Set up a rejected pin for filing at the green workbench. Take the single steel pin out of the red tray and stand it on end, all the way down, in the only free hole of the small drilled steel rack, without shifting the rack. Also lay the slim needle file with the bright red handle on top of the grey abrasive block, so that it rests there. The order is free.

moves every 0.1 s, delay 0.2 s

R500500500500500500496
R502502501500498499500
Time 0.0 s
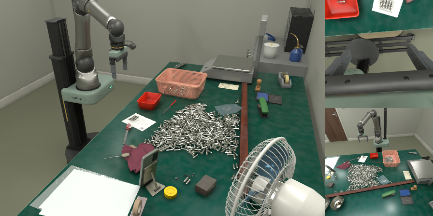C529 R444632586500600500467500406110e389558656

R504504502499494498493
R507506504499490496500
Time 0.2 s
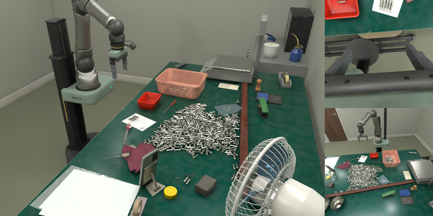C529 R445632586500600500467500406106e389558656

R510508506499487495493
R512510508499485494500
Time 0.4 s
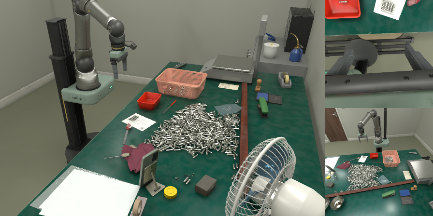C529 R446633587502600499473500404099e388558656

R513510508499484494493
R513510508499484494500
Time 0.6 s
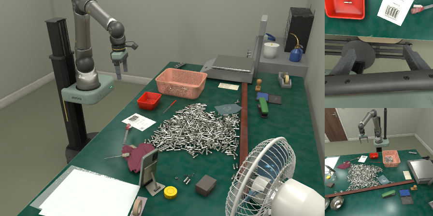C529 R448635588506600499483500401092e388558657

R513510508500483493493
R513510509500483493500
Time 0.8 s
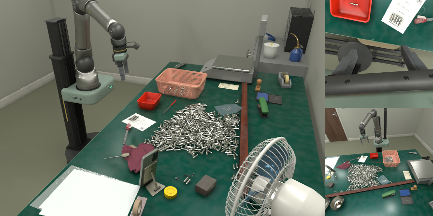C529 R451637590511599500495500400085e388557657

R513511509501484493492
R513511509501484493500
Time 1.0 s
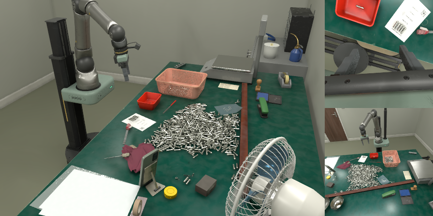C529 R454640592516599501508500400078e387557657

R513510509501483494493
R513510510502483494500
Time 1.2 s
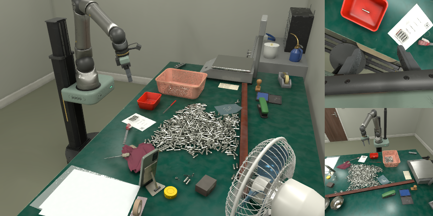C529 R457642594521598504520500402070e388558657

R512510509503484494493
R512510509503484494500
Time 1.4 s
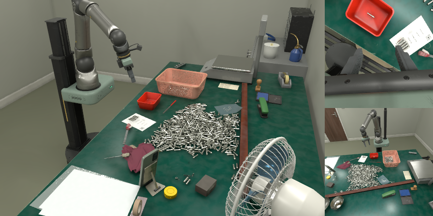C529 R460644596524597508533500406063e388558656

R512510510503483494493
R512511510504483494500
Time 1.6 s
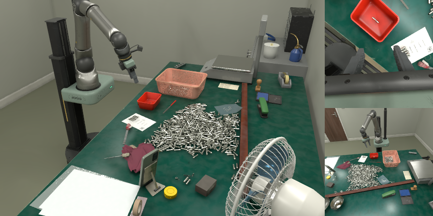C529 R462647598527595514545500410056e389559654

R512510510504484495492
R511510510504484495500
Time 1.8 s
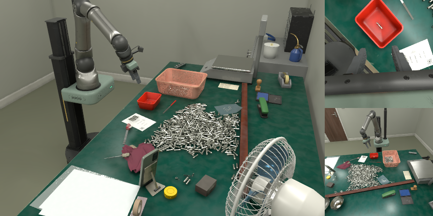C529 R465649601529594520556500417049e390559651

R511510510504484495493
R511511510505483495500
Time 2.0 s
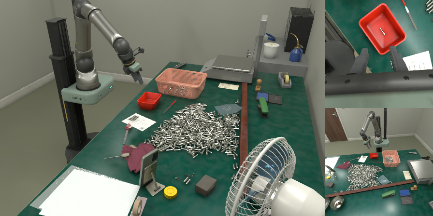C529 R467651603530592526566500425041e392561648

R512513510505483496494
R513519509505484496500
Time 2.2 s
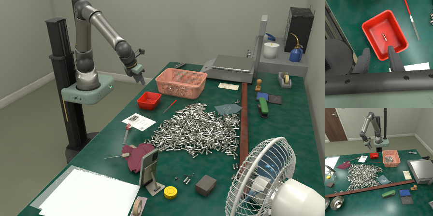C529 R470654606529589535577500436034e394563642

R515526508505485497500
R514530505505488498500
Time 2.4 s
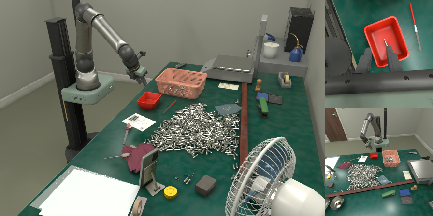C529 R473658608527587542584500446028e397566637

R513530502503493499500
R509526499501497499500
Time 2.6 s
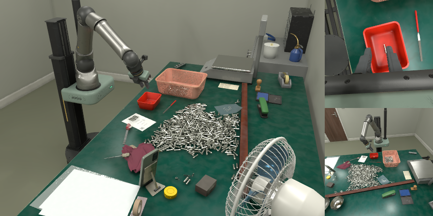C529 R476663609524585547588500453028e399568633

R506519499500499499497
R503511499500500500497
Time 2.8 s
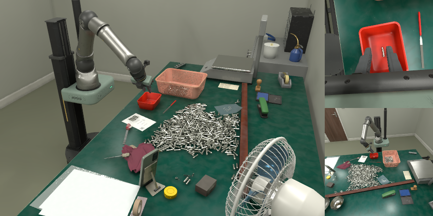C529 R478669609523584549590501457028e403573628

R502504500
hold
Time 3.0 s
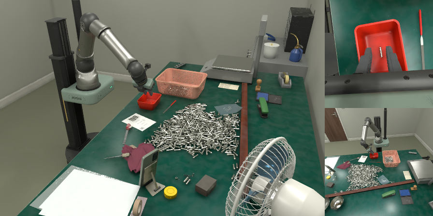C529 R479673609523584550591500458025e404575626

hold
hold
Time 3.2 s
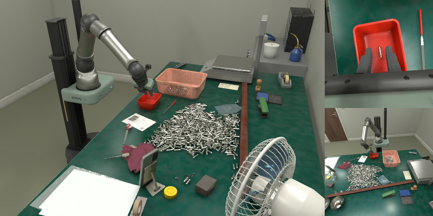C529 R480673609523584549591500458025e405576625

hold
R500511499500497500500
R500522499500495500500
R500527499500494500500
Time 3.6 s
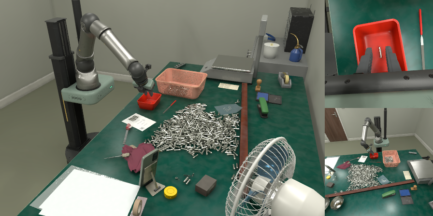C529 R480673609523584549591500458025e405576625

R499526500500495500500
R500523499500497500500
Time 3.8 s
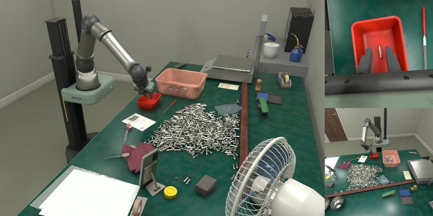C529 R480678608521584550592500461025e406578623

R500516499
R500508500
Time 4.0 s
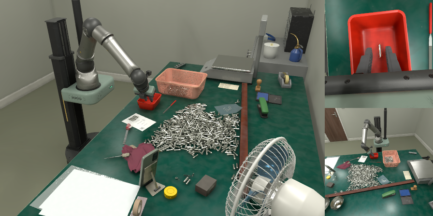C529 R480685608518584552594501465025e409583619

hold
hold
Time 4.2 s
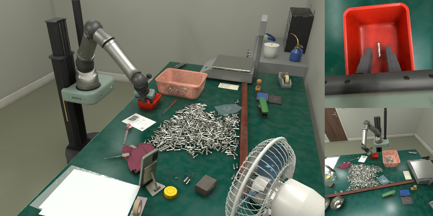C529 R480688608518584551594500466025e409583618

R500500500500499500475
hold
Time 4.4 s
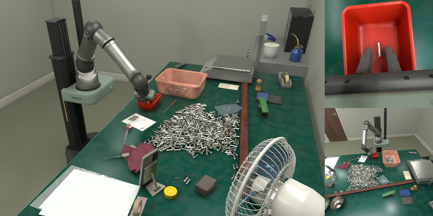C529 R480688608518584551594500466025e410583618

hold
hold
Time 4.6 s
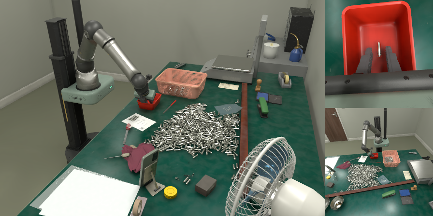C529 R480688608518584551594500467013e410584618

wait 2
R499488500499500500500
R498474501498499500500
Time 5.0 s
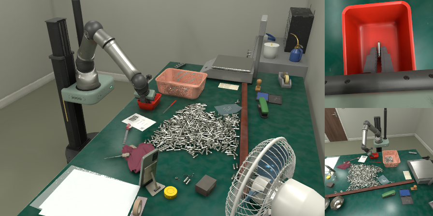C529 R480688608518584552594500467007e410584618

R496462505497498501500
R496457510496497502500
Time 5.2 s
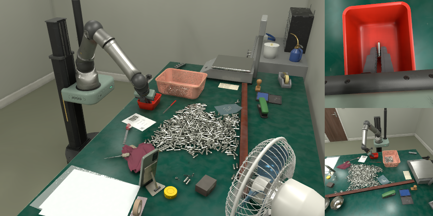C529 R480687608518584551594500467007e409583619

R496456521493494502500
R497462531491491503500
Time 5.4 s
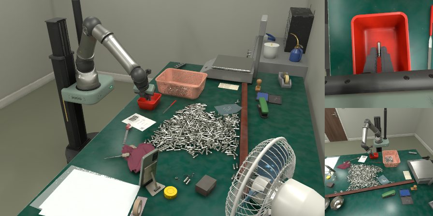C529 R478676610516586549595500469007e406575626

R498472540489490503500
R499483545487489503500
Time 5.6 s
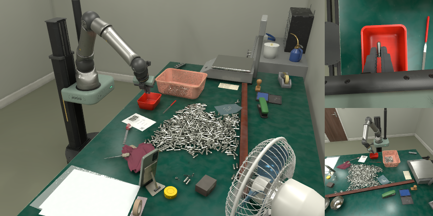C529 R478669613514588546596500472007e405572630

R501491549486488503500
R503496550486488502500
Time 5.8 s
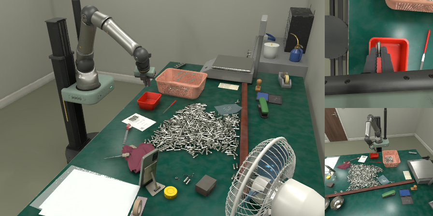C529 R477662622509592539598500479007e403567639

R505497550486489501500
R507497550486489501500
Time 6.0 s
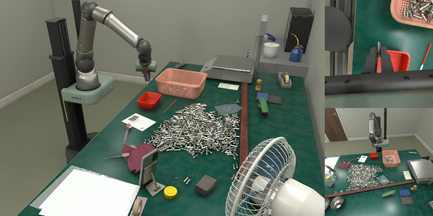C529 R477660632504596529599500488007e401563648

R510498550486489500500
R512499550486489499500
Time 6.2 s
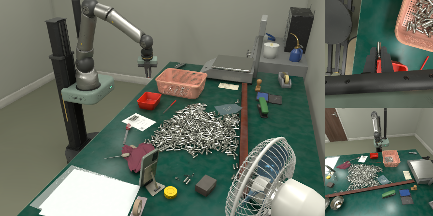C529 R478659643501598519600500497007e400561655

R514499549486489498500
R515499548487488498500
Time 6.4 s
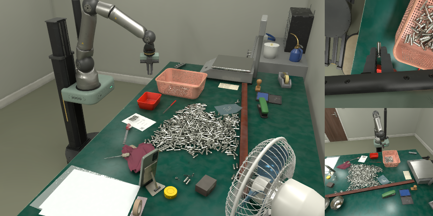C529 R480659654499600508600500505007e400560661

R517498548487488498500
R519499548487489497500
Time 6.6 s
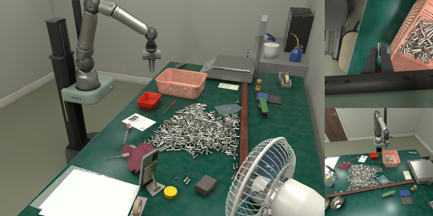C529 R483659665501600497599500514007e402559665

R519499548487489496500
R519498548487489495500
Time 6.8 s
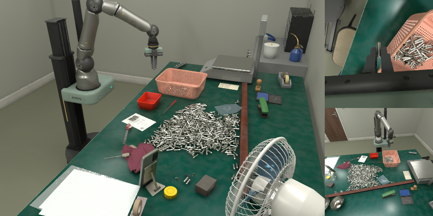C529 R486658676503599487597500523007e405560668

R519498548487489495500
R519498549487489494500
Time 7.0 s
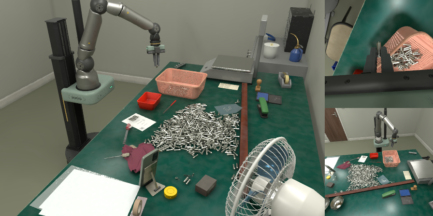C529 R491658686507597478595500531007e410562672

R519498549487489494500
R520498549488489494500
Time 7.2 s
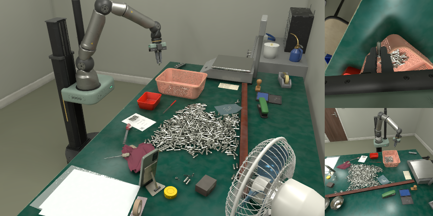C529 R495658697513594469592500539007e415564676

R521500549489489493500
R521501549489489492500
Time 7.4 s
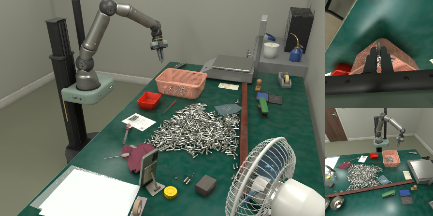C529 R499657708520590461588500547007e421567682

R521504549489490492500
R522507548490490493500
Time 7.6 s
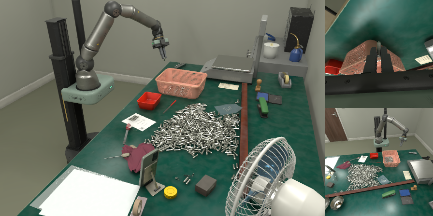C529 R503657719528585456584500554007e426571689

R522510548492491493500
R522512547493491493500
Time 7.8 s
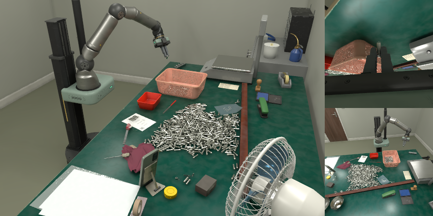C529 R508658730536579451580500560007e431576697

R523515547493492493500
R523518545494493493500
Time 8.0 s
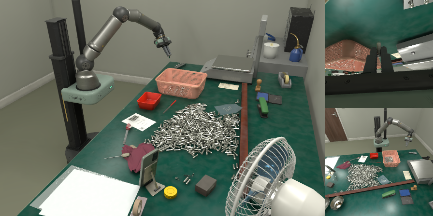C529 R513660740544574449576500565007e435582705

R523520544495493494500e513541535
R522520541495493494500e511543534
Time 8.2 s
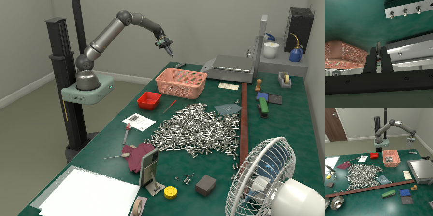C529 R519664754552568448571500571007e439594718

R519518535496495495500
R515514530497495496500
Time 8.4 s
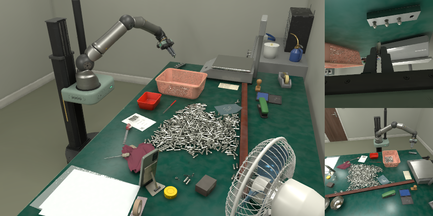C529 R522667761556564448568500573007e441598722

R512510521498496497500
R509507514498498498500
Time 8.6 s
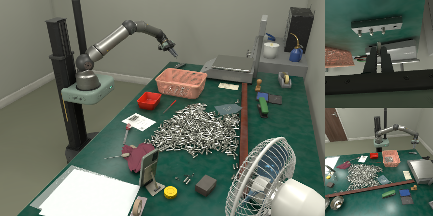C529 R526671769560560448565500576007e442608729

R505504507499499499500
hold
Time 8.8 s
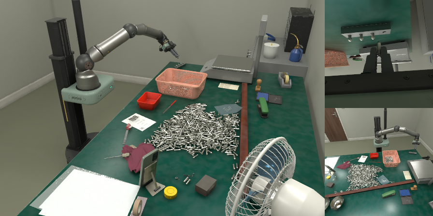C529 R529673774563558449563500578007e442614733

hold
hold
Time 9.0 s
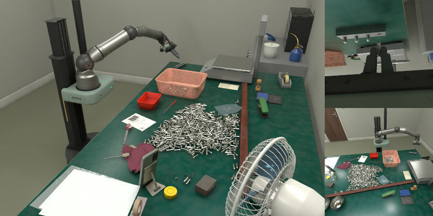C529 R530675776564557449562500578007e442617735

R507501494499500501500
R515503489
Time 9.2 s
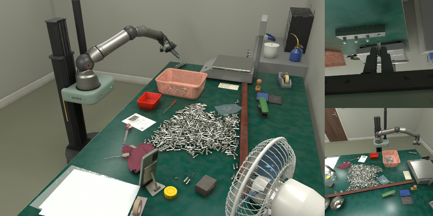C529 R530674776564557449562500578007e442617735

R519506486499500502500
R517508487498500502500
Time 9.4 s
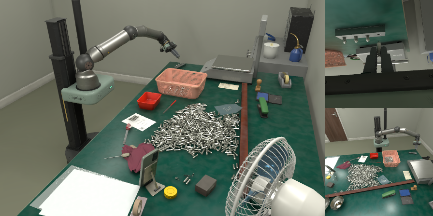C529 R532675774564557448562501578007e443618734

R512510491
R506511497
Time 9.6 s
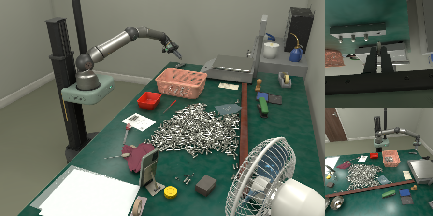C529 R536676771563557448562503578007e445621734

R501509500
R500506500
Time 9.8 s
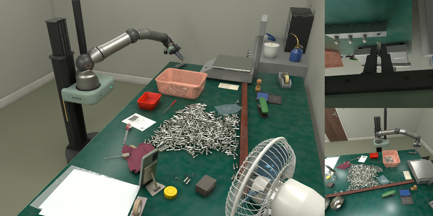C529 R538678770563557447562504578007e446622733

R500504500
R500506500500500501500
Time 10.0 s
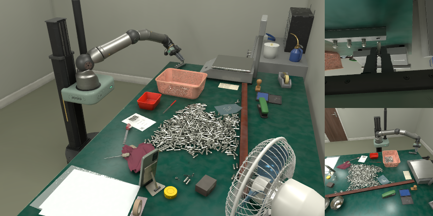C529 R539680770563557447562504578007e446623734

R500506500
R500505500
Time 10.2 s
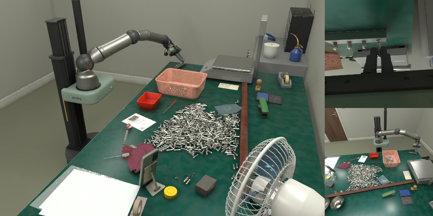C529 R539681770563557447562504578007e446624734

R500503500
R500502500
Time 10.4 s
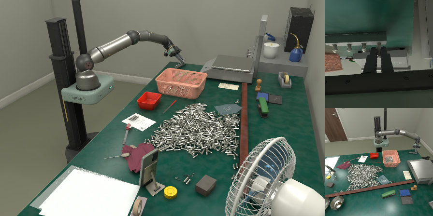C529 R539682770562558447562504578007e446625734

hold
hold
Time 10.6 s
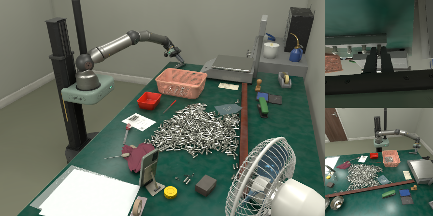C529 R539683770562558447562504578007e446625734

hold
R500500500500500500511
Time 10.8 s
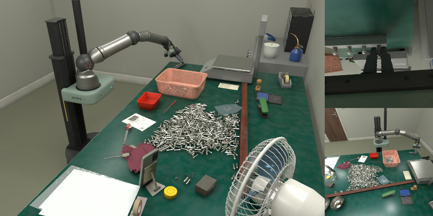C529 R539683770562558447562504578007e446625734

hold
hold
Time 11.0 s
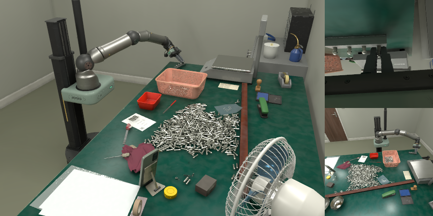C529 R539683770562558447562504578010e446625734

hold
R499494500
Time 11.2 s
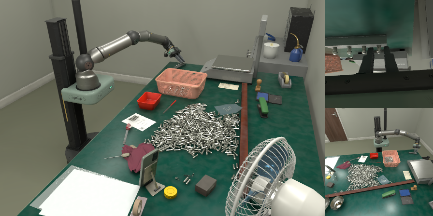C529 R539683770562558447562504578018e446625734

R497482501
R495469500501501501500
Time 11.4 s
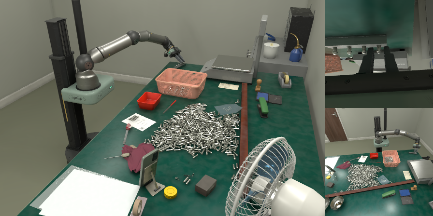C529 R539683770562558447562504578018e446625734

R493460497502503502500
R493462491505506505500
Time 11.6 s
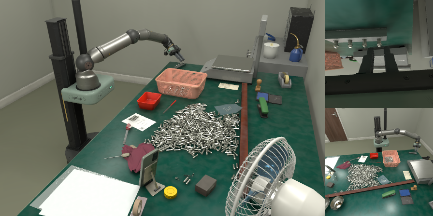C529 R538678770562558447562504578018e446623734

R493474487508510508500
R494485483510512509500
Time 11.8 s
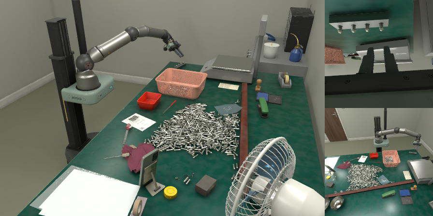C529 R536669769559560447565504576018e445618733

R494491482511512509500
R494491482511512509500
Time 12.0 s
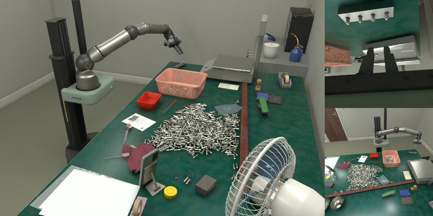C529 R535664766551568447570503571018e445615730

R495492484511512509500
R495493484512512508503
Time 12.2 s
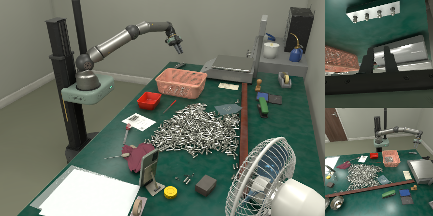C529 R533662761539577449578503563018e447614726

R495493483512512507500
R495492483512512506500
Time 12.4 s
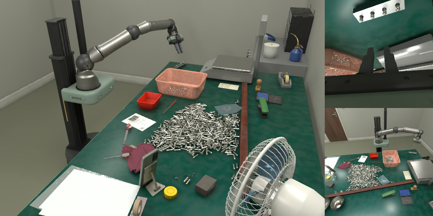C529 R533661758531582452582502558018e448614725

R495492485513512506500
R495492484513512506500e508490473
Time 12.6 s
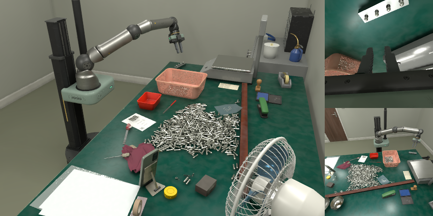C529 R532659755523588457587502550021e450612721

R496493484513512505500e508490471
R498493483513512504500
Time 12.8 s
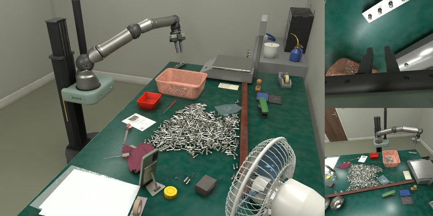C529 R530657751515592465591501542021e451609716

R498494483514512504500
R499496482514512504500
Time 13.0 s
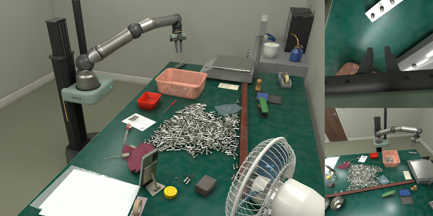C529 R530656748509596473594501534021e453607710

R501497480514511503500
R502499479514511502500
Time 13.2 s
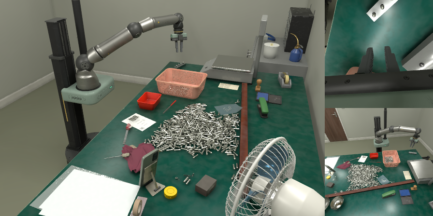C529 R529655744504598483597500525021e454604703

R503500477514512502500
R504501476514512501500
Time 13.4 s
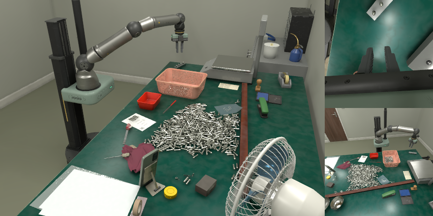C529 R530654739501600493599500517021e454601695

R506502475515512500500
R507504474515512500500
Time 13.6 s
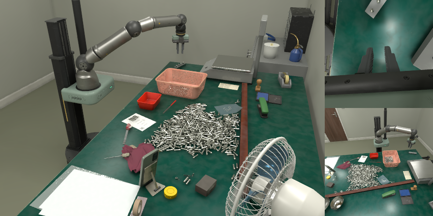C529 R531654733500600506600500505021e454597682

R508504474514511499500
R508503474514511499500
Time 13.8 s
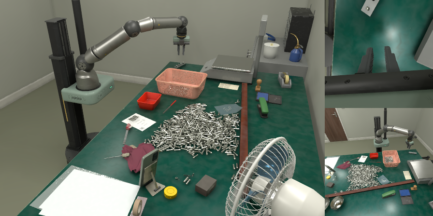C529 R532655729501599515600500498021e453596678

R508503474515512498500
R508503474514512497500
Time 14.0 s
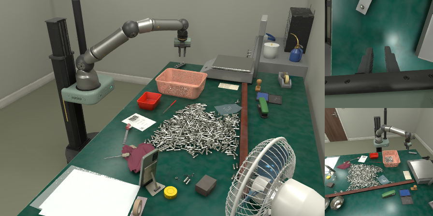C529 R534656723503597525599500490021e452595669

R508502474514512497500
R509502474514511496500
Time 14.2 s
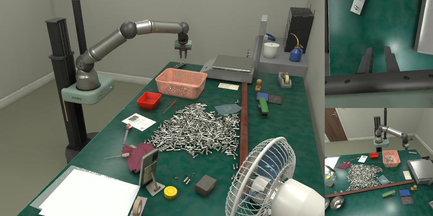C529 R536657717507593535598500480021e450594661

R509503473513511496500
R507502476512510496500
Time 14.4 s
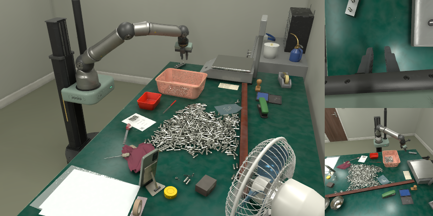C529 R537657712513589544596500471021e448593653

R507502479510509496500
R505501484507507496500
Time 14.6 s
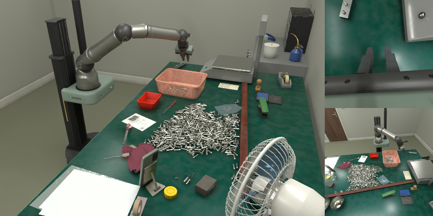C529 R539657706520584551593500464021e445594646

R504501489505505497500
R503500493503503498500
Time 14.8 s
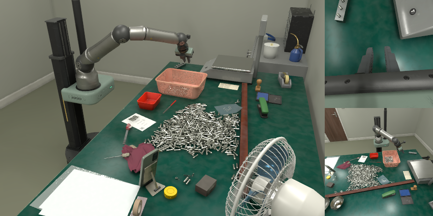C529 R541658701526579555591500458021e443594640

hold
hold
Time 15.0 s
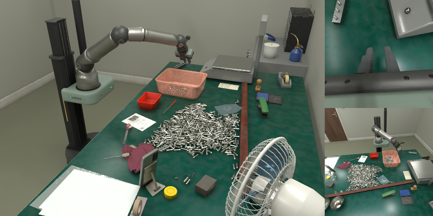C529 R542658700529577557589500455021e441595637

hold
hold
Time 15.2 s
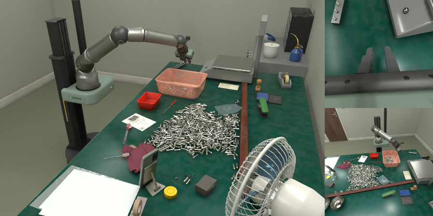C529 R542658699530577557589500454021e441595636

B500496500
B500488500
B500479500
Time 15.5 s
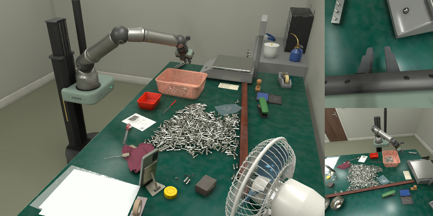C529 R542658699530577557589500454021e441595636

B500471500
B499463500
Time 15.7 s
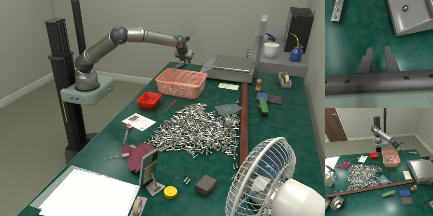C529 R541658696529577557589500454021e440595634

B499456500
B500449500
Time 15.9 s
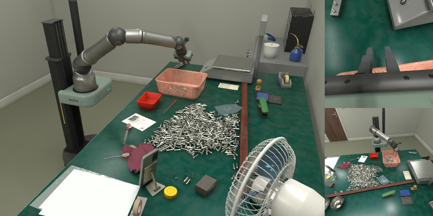C529 R538658690529577557589500454021e438595629

B500444500
B499439500
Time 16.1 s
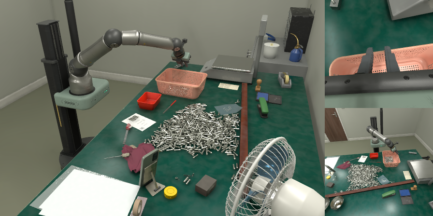C529 R535658680530577557589500454021e435595620

B499436500
B500433499
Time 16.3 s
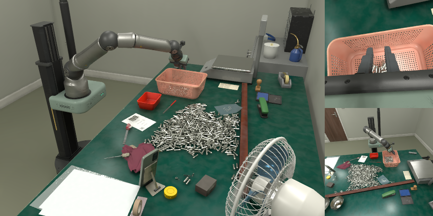C529 R530658668529577557589500454021e431595608

B500431499
B499431500
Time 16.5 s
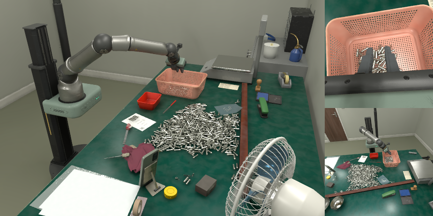C529 R525658654530577557589500454021e426595595

B499431500
B500433500
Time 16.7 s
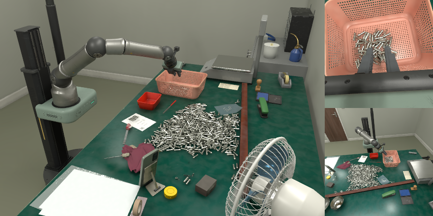C529 R520658640530577557589500454021e420595580

B500435500
B499439500
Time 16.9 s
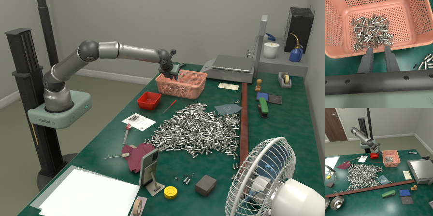C529 R515658625530577557589500454021e415595566

B499443500
B500448500
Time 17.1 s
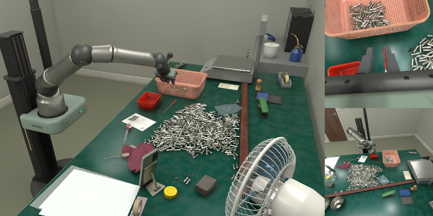C529 R510658612530577557589500454021e410595552

B500454500
B500462500
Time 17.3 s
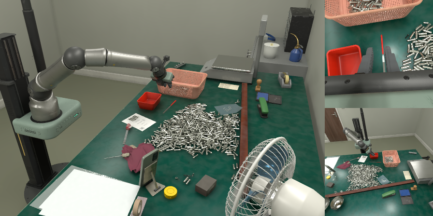C529 R506658601530577557589500454021e406595540

B500470500
B500477500
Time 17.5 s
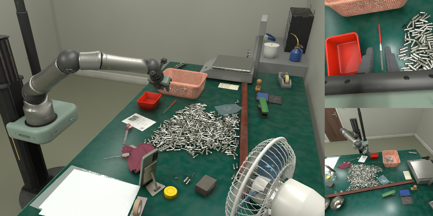C529 R503658591530577557589500454021e402595531

B500485500
hold
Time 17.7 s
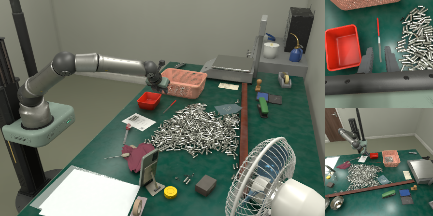C529 R501658586530577557589500454021e400595524

hold
hold
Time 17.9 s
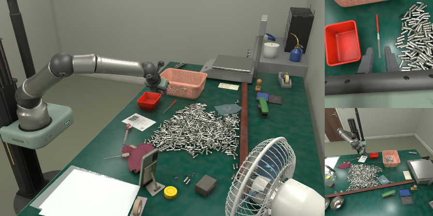C529 R500658583530577557589500454021e399595520

hold
hold
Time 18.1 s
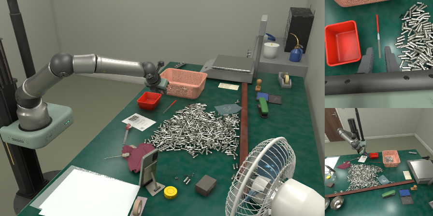C529 R500658584530577557589500454021e399595520

R501510502
R501521504
R502531506
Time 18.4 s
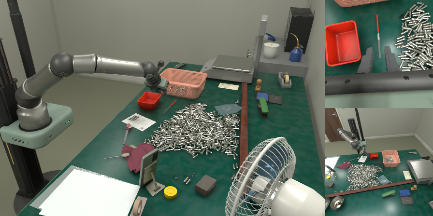C529 R500658583530577557589500454021e399595521

R503536507
R504540508
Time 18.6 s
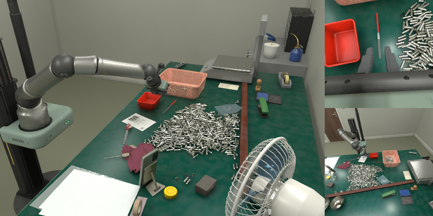C529 R500662584530577557589500454021e400596520

R503540507
R502534506
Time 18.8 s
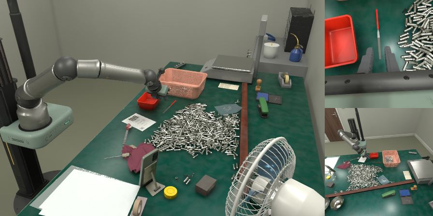C529 R501670586529577557589500454021e402600520

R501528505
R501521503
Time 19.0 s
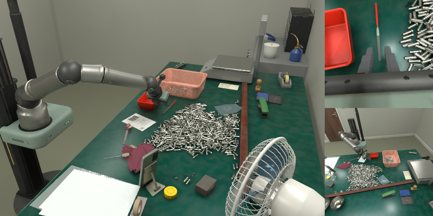C529 R501679587529577557589500454021e405604520

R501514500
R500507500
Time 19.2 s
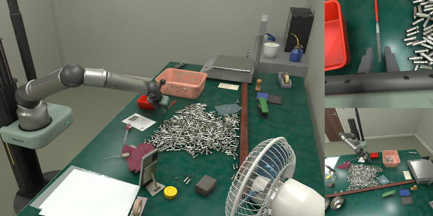C529 R502685589529577557589500454021e407607521

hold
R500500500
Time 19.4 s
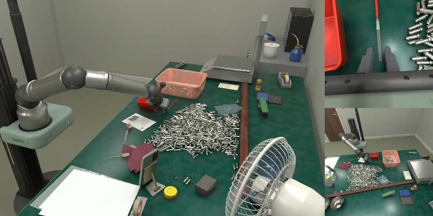C529 R502689589529577557589500454021e408609521

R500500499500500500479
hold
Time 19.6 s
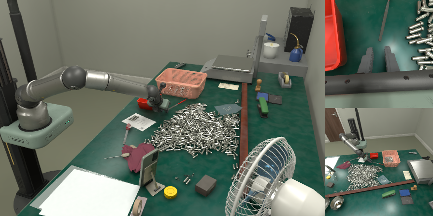C529 R502689589530577557589500454021e408609521

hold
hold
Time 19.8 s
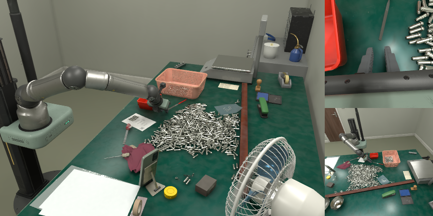C529 R502689589530577557589500454013e408609521

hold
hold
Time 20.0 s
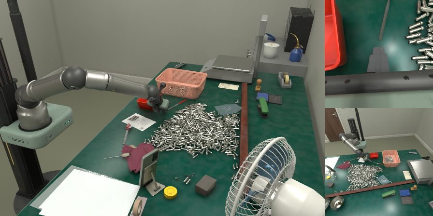C529 R502689589530577557589500454000e408609520

R504493505499504501522
R508487509498509502500
R511489514497512502500
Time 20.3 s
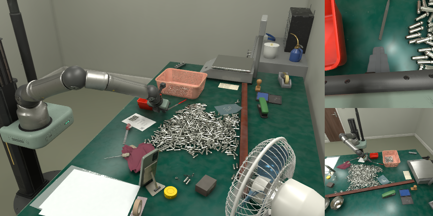C529 R502689589530577557589500454000e408609520

R513496515497514502500
R512500515497513502500
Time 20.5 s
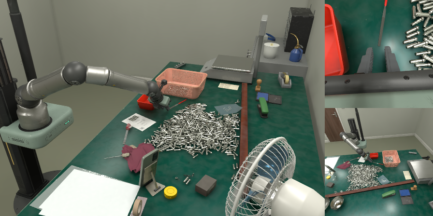C529 R504686591533578553585500447022e409606525

R510503512497511502500
R507508508498508501500
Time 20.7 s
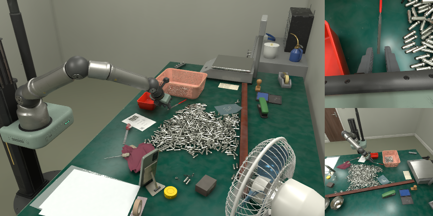C529 R507685595537580547579500438022e409602532

R503512505499504501500
R501509501
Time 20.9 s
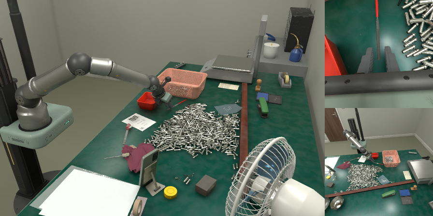C529 R509686597539581543574500432022e410600538

hold
hold
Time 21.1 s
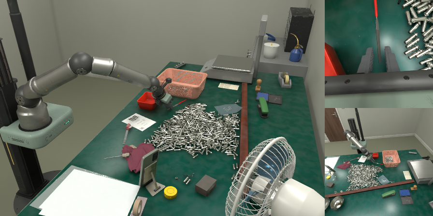C529 R509689598539582542572500431022e411601541

R500500500500500500478
hold
hold
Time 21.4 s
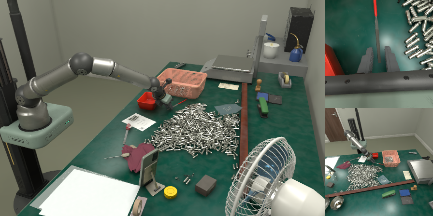C529 R509689598539582542572500431022e412601541

hold
hold
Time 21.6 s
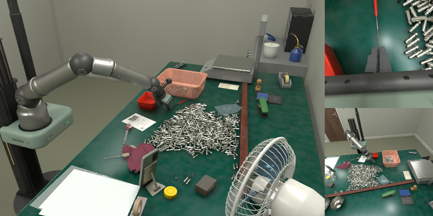C529 R509689598540582541572500431000e412601541

hold
R497491493
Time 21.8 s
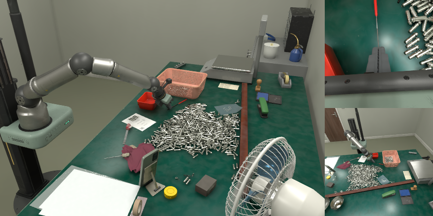C529 R509689598539582541572500431001e412601541

R494482485
R492473476500501500500
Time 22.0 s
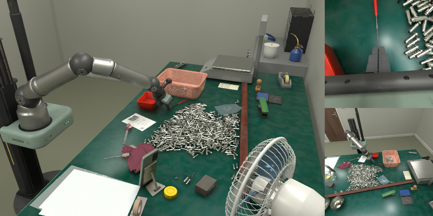C529 R509689598539582541572500431001e412601541

R492469470500502500500
R493468462500506500500
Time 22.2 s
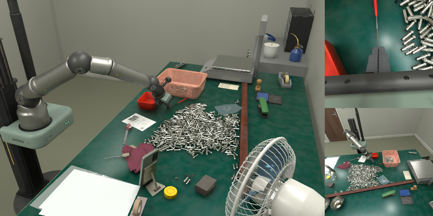C529 R508685595540582541572500431001e409599539

R496473457500509500500
R500480454500513500500
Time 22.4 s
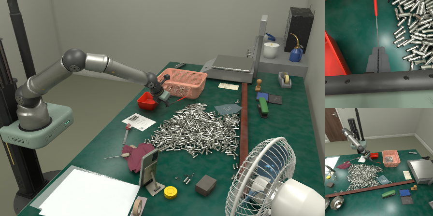C529 R506679588540582541571500430001e405594535

R503486451500516500500
R504490451500518500500
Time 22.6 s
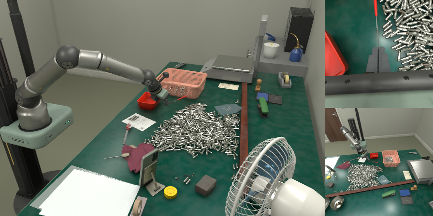C529 R505672579543582538566500425001e400590532

R504492451500518500500
R505493452500518500500
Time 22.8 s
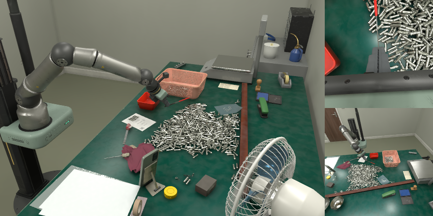C529 R506669568547582532556500417001e397587531

R505493452500518500500
R505493452500518499500
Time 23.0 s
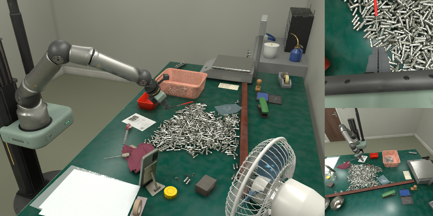C529 R507667557551582526544500410001e394584530

R505494452500518499500
R506496452500518500500
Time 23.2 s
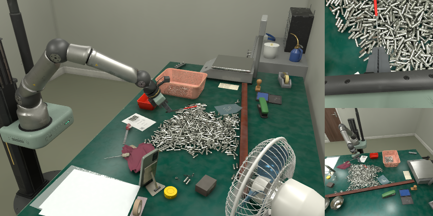C529 R508666547554582518532500405001e393583531

R506497453500518500500
R506498452499518500500
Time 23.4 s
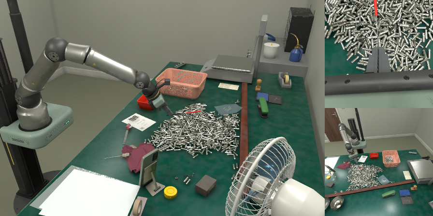C529 R509665536557581511518500402001e392582531

R506499452499518500500
R507500452500518500500
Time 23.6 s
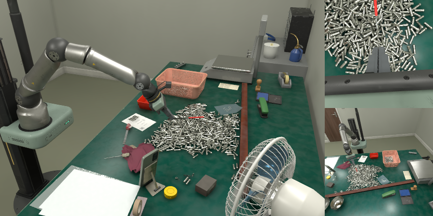C529 R511664523558582501501501400001e394583532

R507502453500518500500
R507502453499518499500
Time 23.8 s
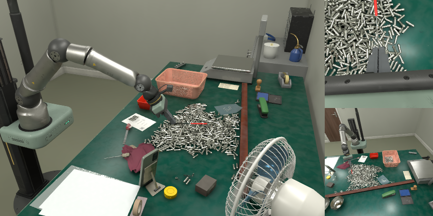C529 R512663515558582495491500400001e395584533

R507503453499518499500
R508505453500518500500
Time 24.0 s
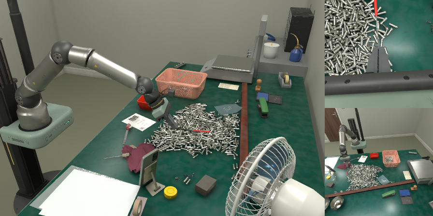C529 R514664502556582485474500403001e399588533

R509506454500518500500
R508506455499517500500
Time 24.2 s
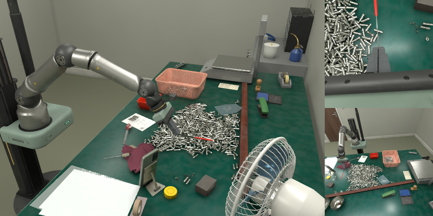C529 R516664494554581479464500407001e401590533

R507505457499516499500
R507505463499514499500
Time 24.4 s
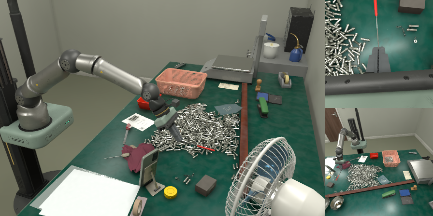C529 R518666484551582472452500412001e406597532

R505504469500512500500
R504503478500509500500
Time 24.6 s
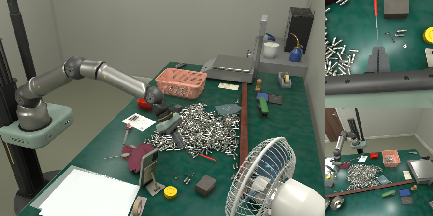C529 R520667472546581465439500421001e412608529

R503502485499506500500
R501501493
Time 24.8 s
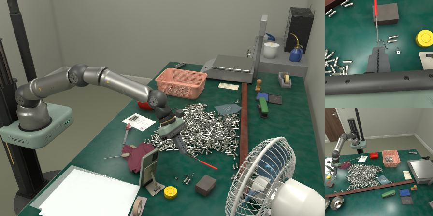C529 R521668467544581462434500425001e413612528

R500500497
R500499499500500499500
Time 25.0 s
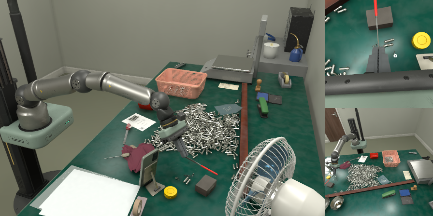C529 R521668464542581459430500428001e415617526

hold
hold
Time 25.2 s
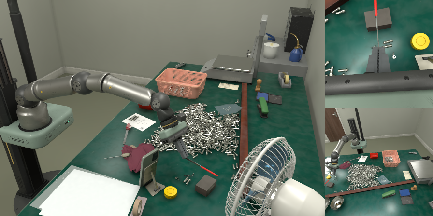C529 R521668463542581459430500429001e415618526

R502509498
R504519495
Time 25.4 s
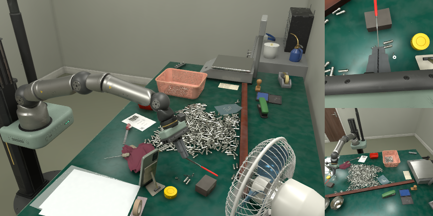C529 R521668463542581459430500429001e415618526

R506526493500500501500
R505526493
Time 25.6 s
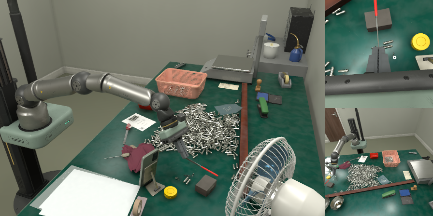C529 R522670463542581459430500429001e415619526

R503522496
R502514499
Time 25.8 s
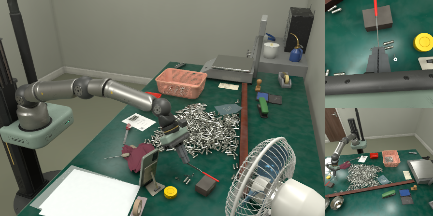C529 R523675461542581459430500429001e417625524

R501507500
hold
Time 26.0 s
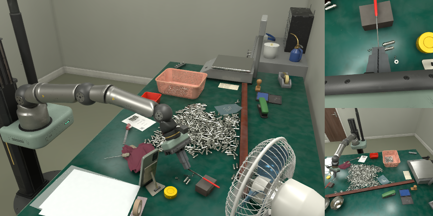C529 R524681460541581459430500429001e418630523

hold
hold
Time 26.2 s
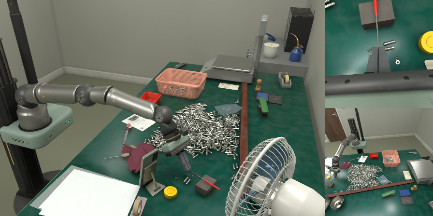C529 R524682460542581459430500429001e418631523

R500500500501500500520
hold
hold
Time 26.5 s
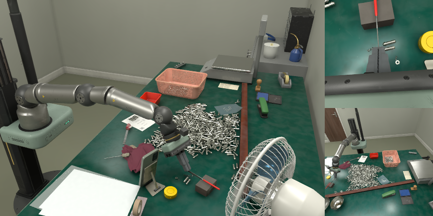C529 R524682460542581459430500429001e418631523

hold
R499494502
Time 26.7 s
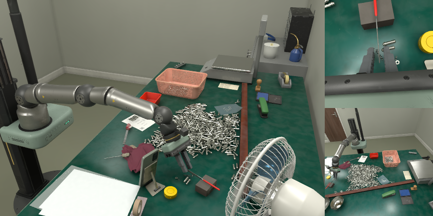C529 R524682460541582460430500429020e418631523

R497482504
R495470509
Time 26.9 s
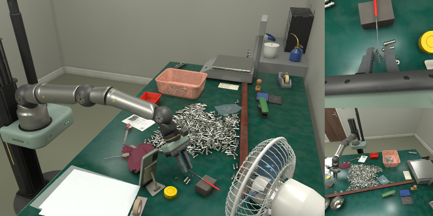C529 R524682460541582460430500429020e418630523

R494462515
R494461519
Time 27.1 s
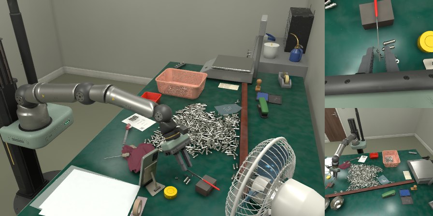C529 R523679461542581460430500429020e417627524

R495465520
R497473517
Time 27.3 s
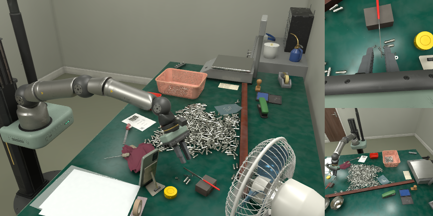C529 R522671464542581460430500428020e416619526

R498481512
R499490507
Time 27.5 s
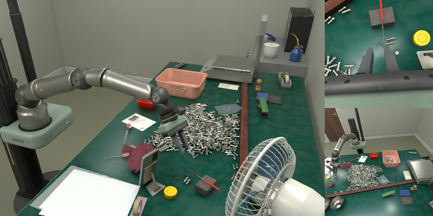C529 R521663469542581460430500429020e414612529

R499495503
hold
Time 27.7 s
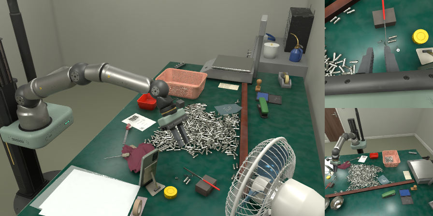C529 R520658471542581460430500429020e413609531

R500500500
hold
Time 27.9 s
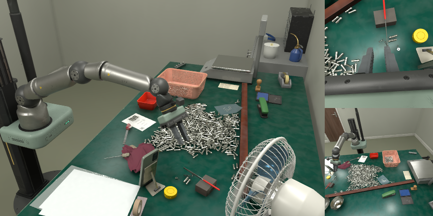C529 R520657472542581460430500429020e413608532

hold
hold
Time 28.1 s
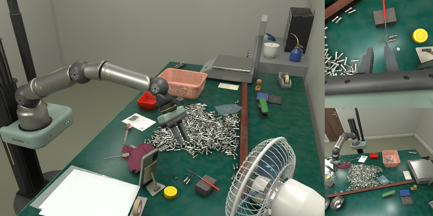C529 R520657472542581460430500429020e413608532

hold
hold
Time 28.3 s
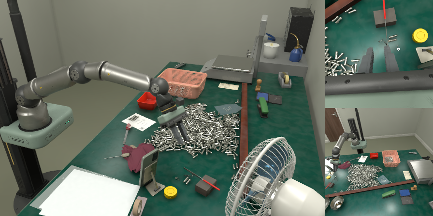C529 R520657472542582460430500429020e413608532

hold
hold
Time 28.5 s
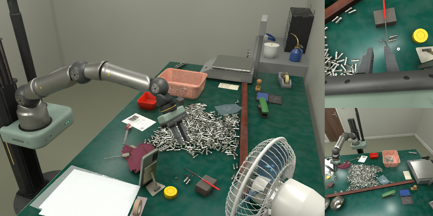C529 R520657472542582460430500429020e413608532

hold
hold
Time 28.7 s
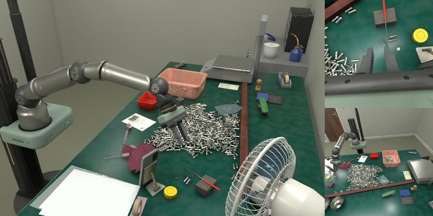C529 R520657472542582460430500429020e413608532

done
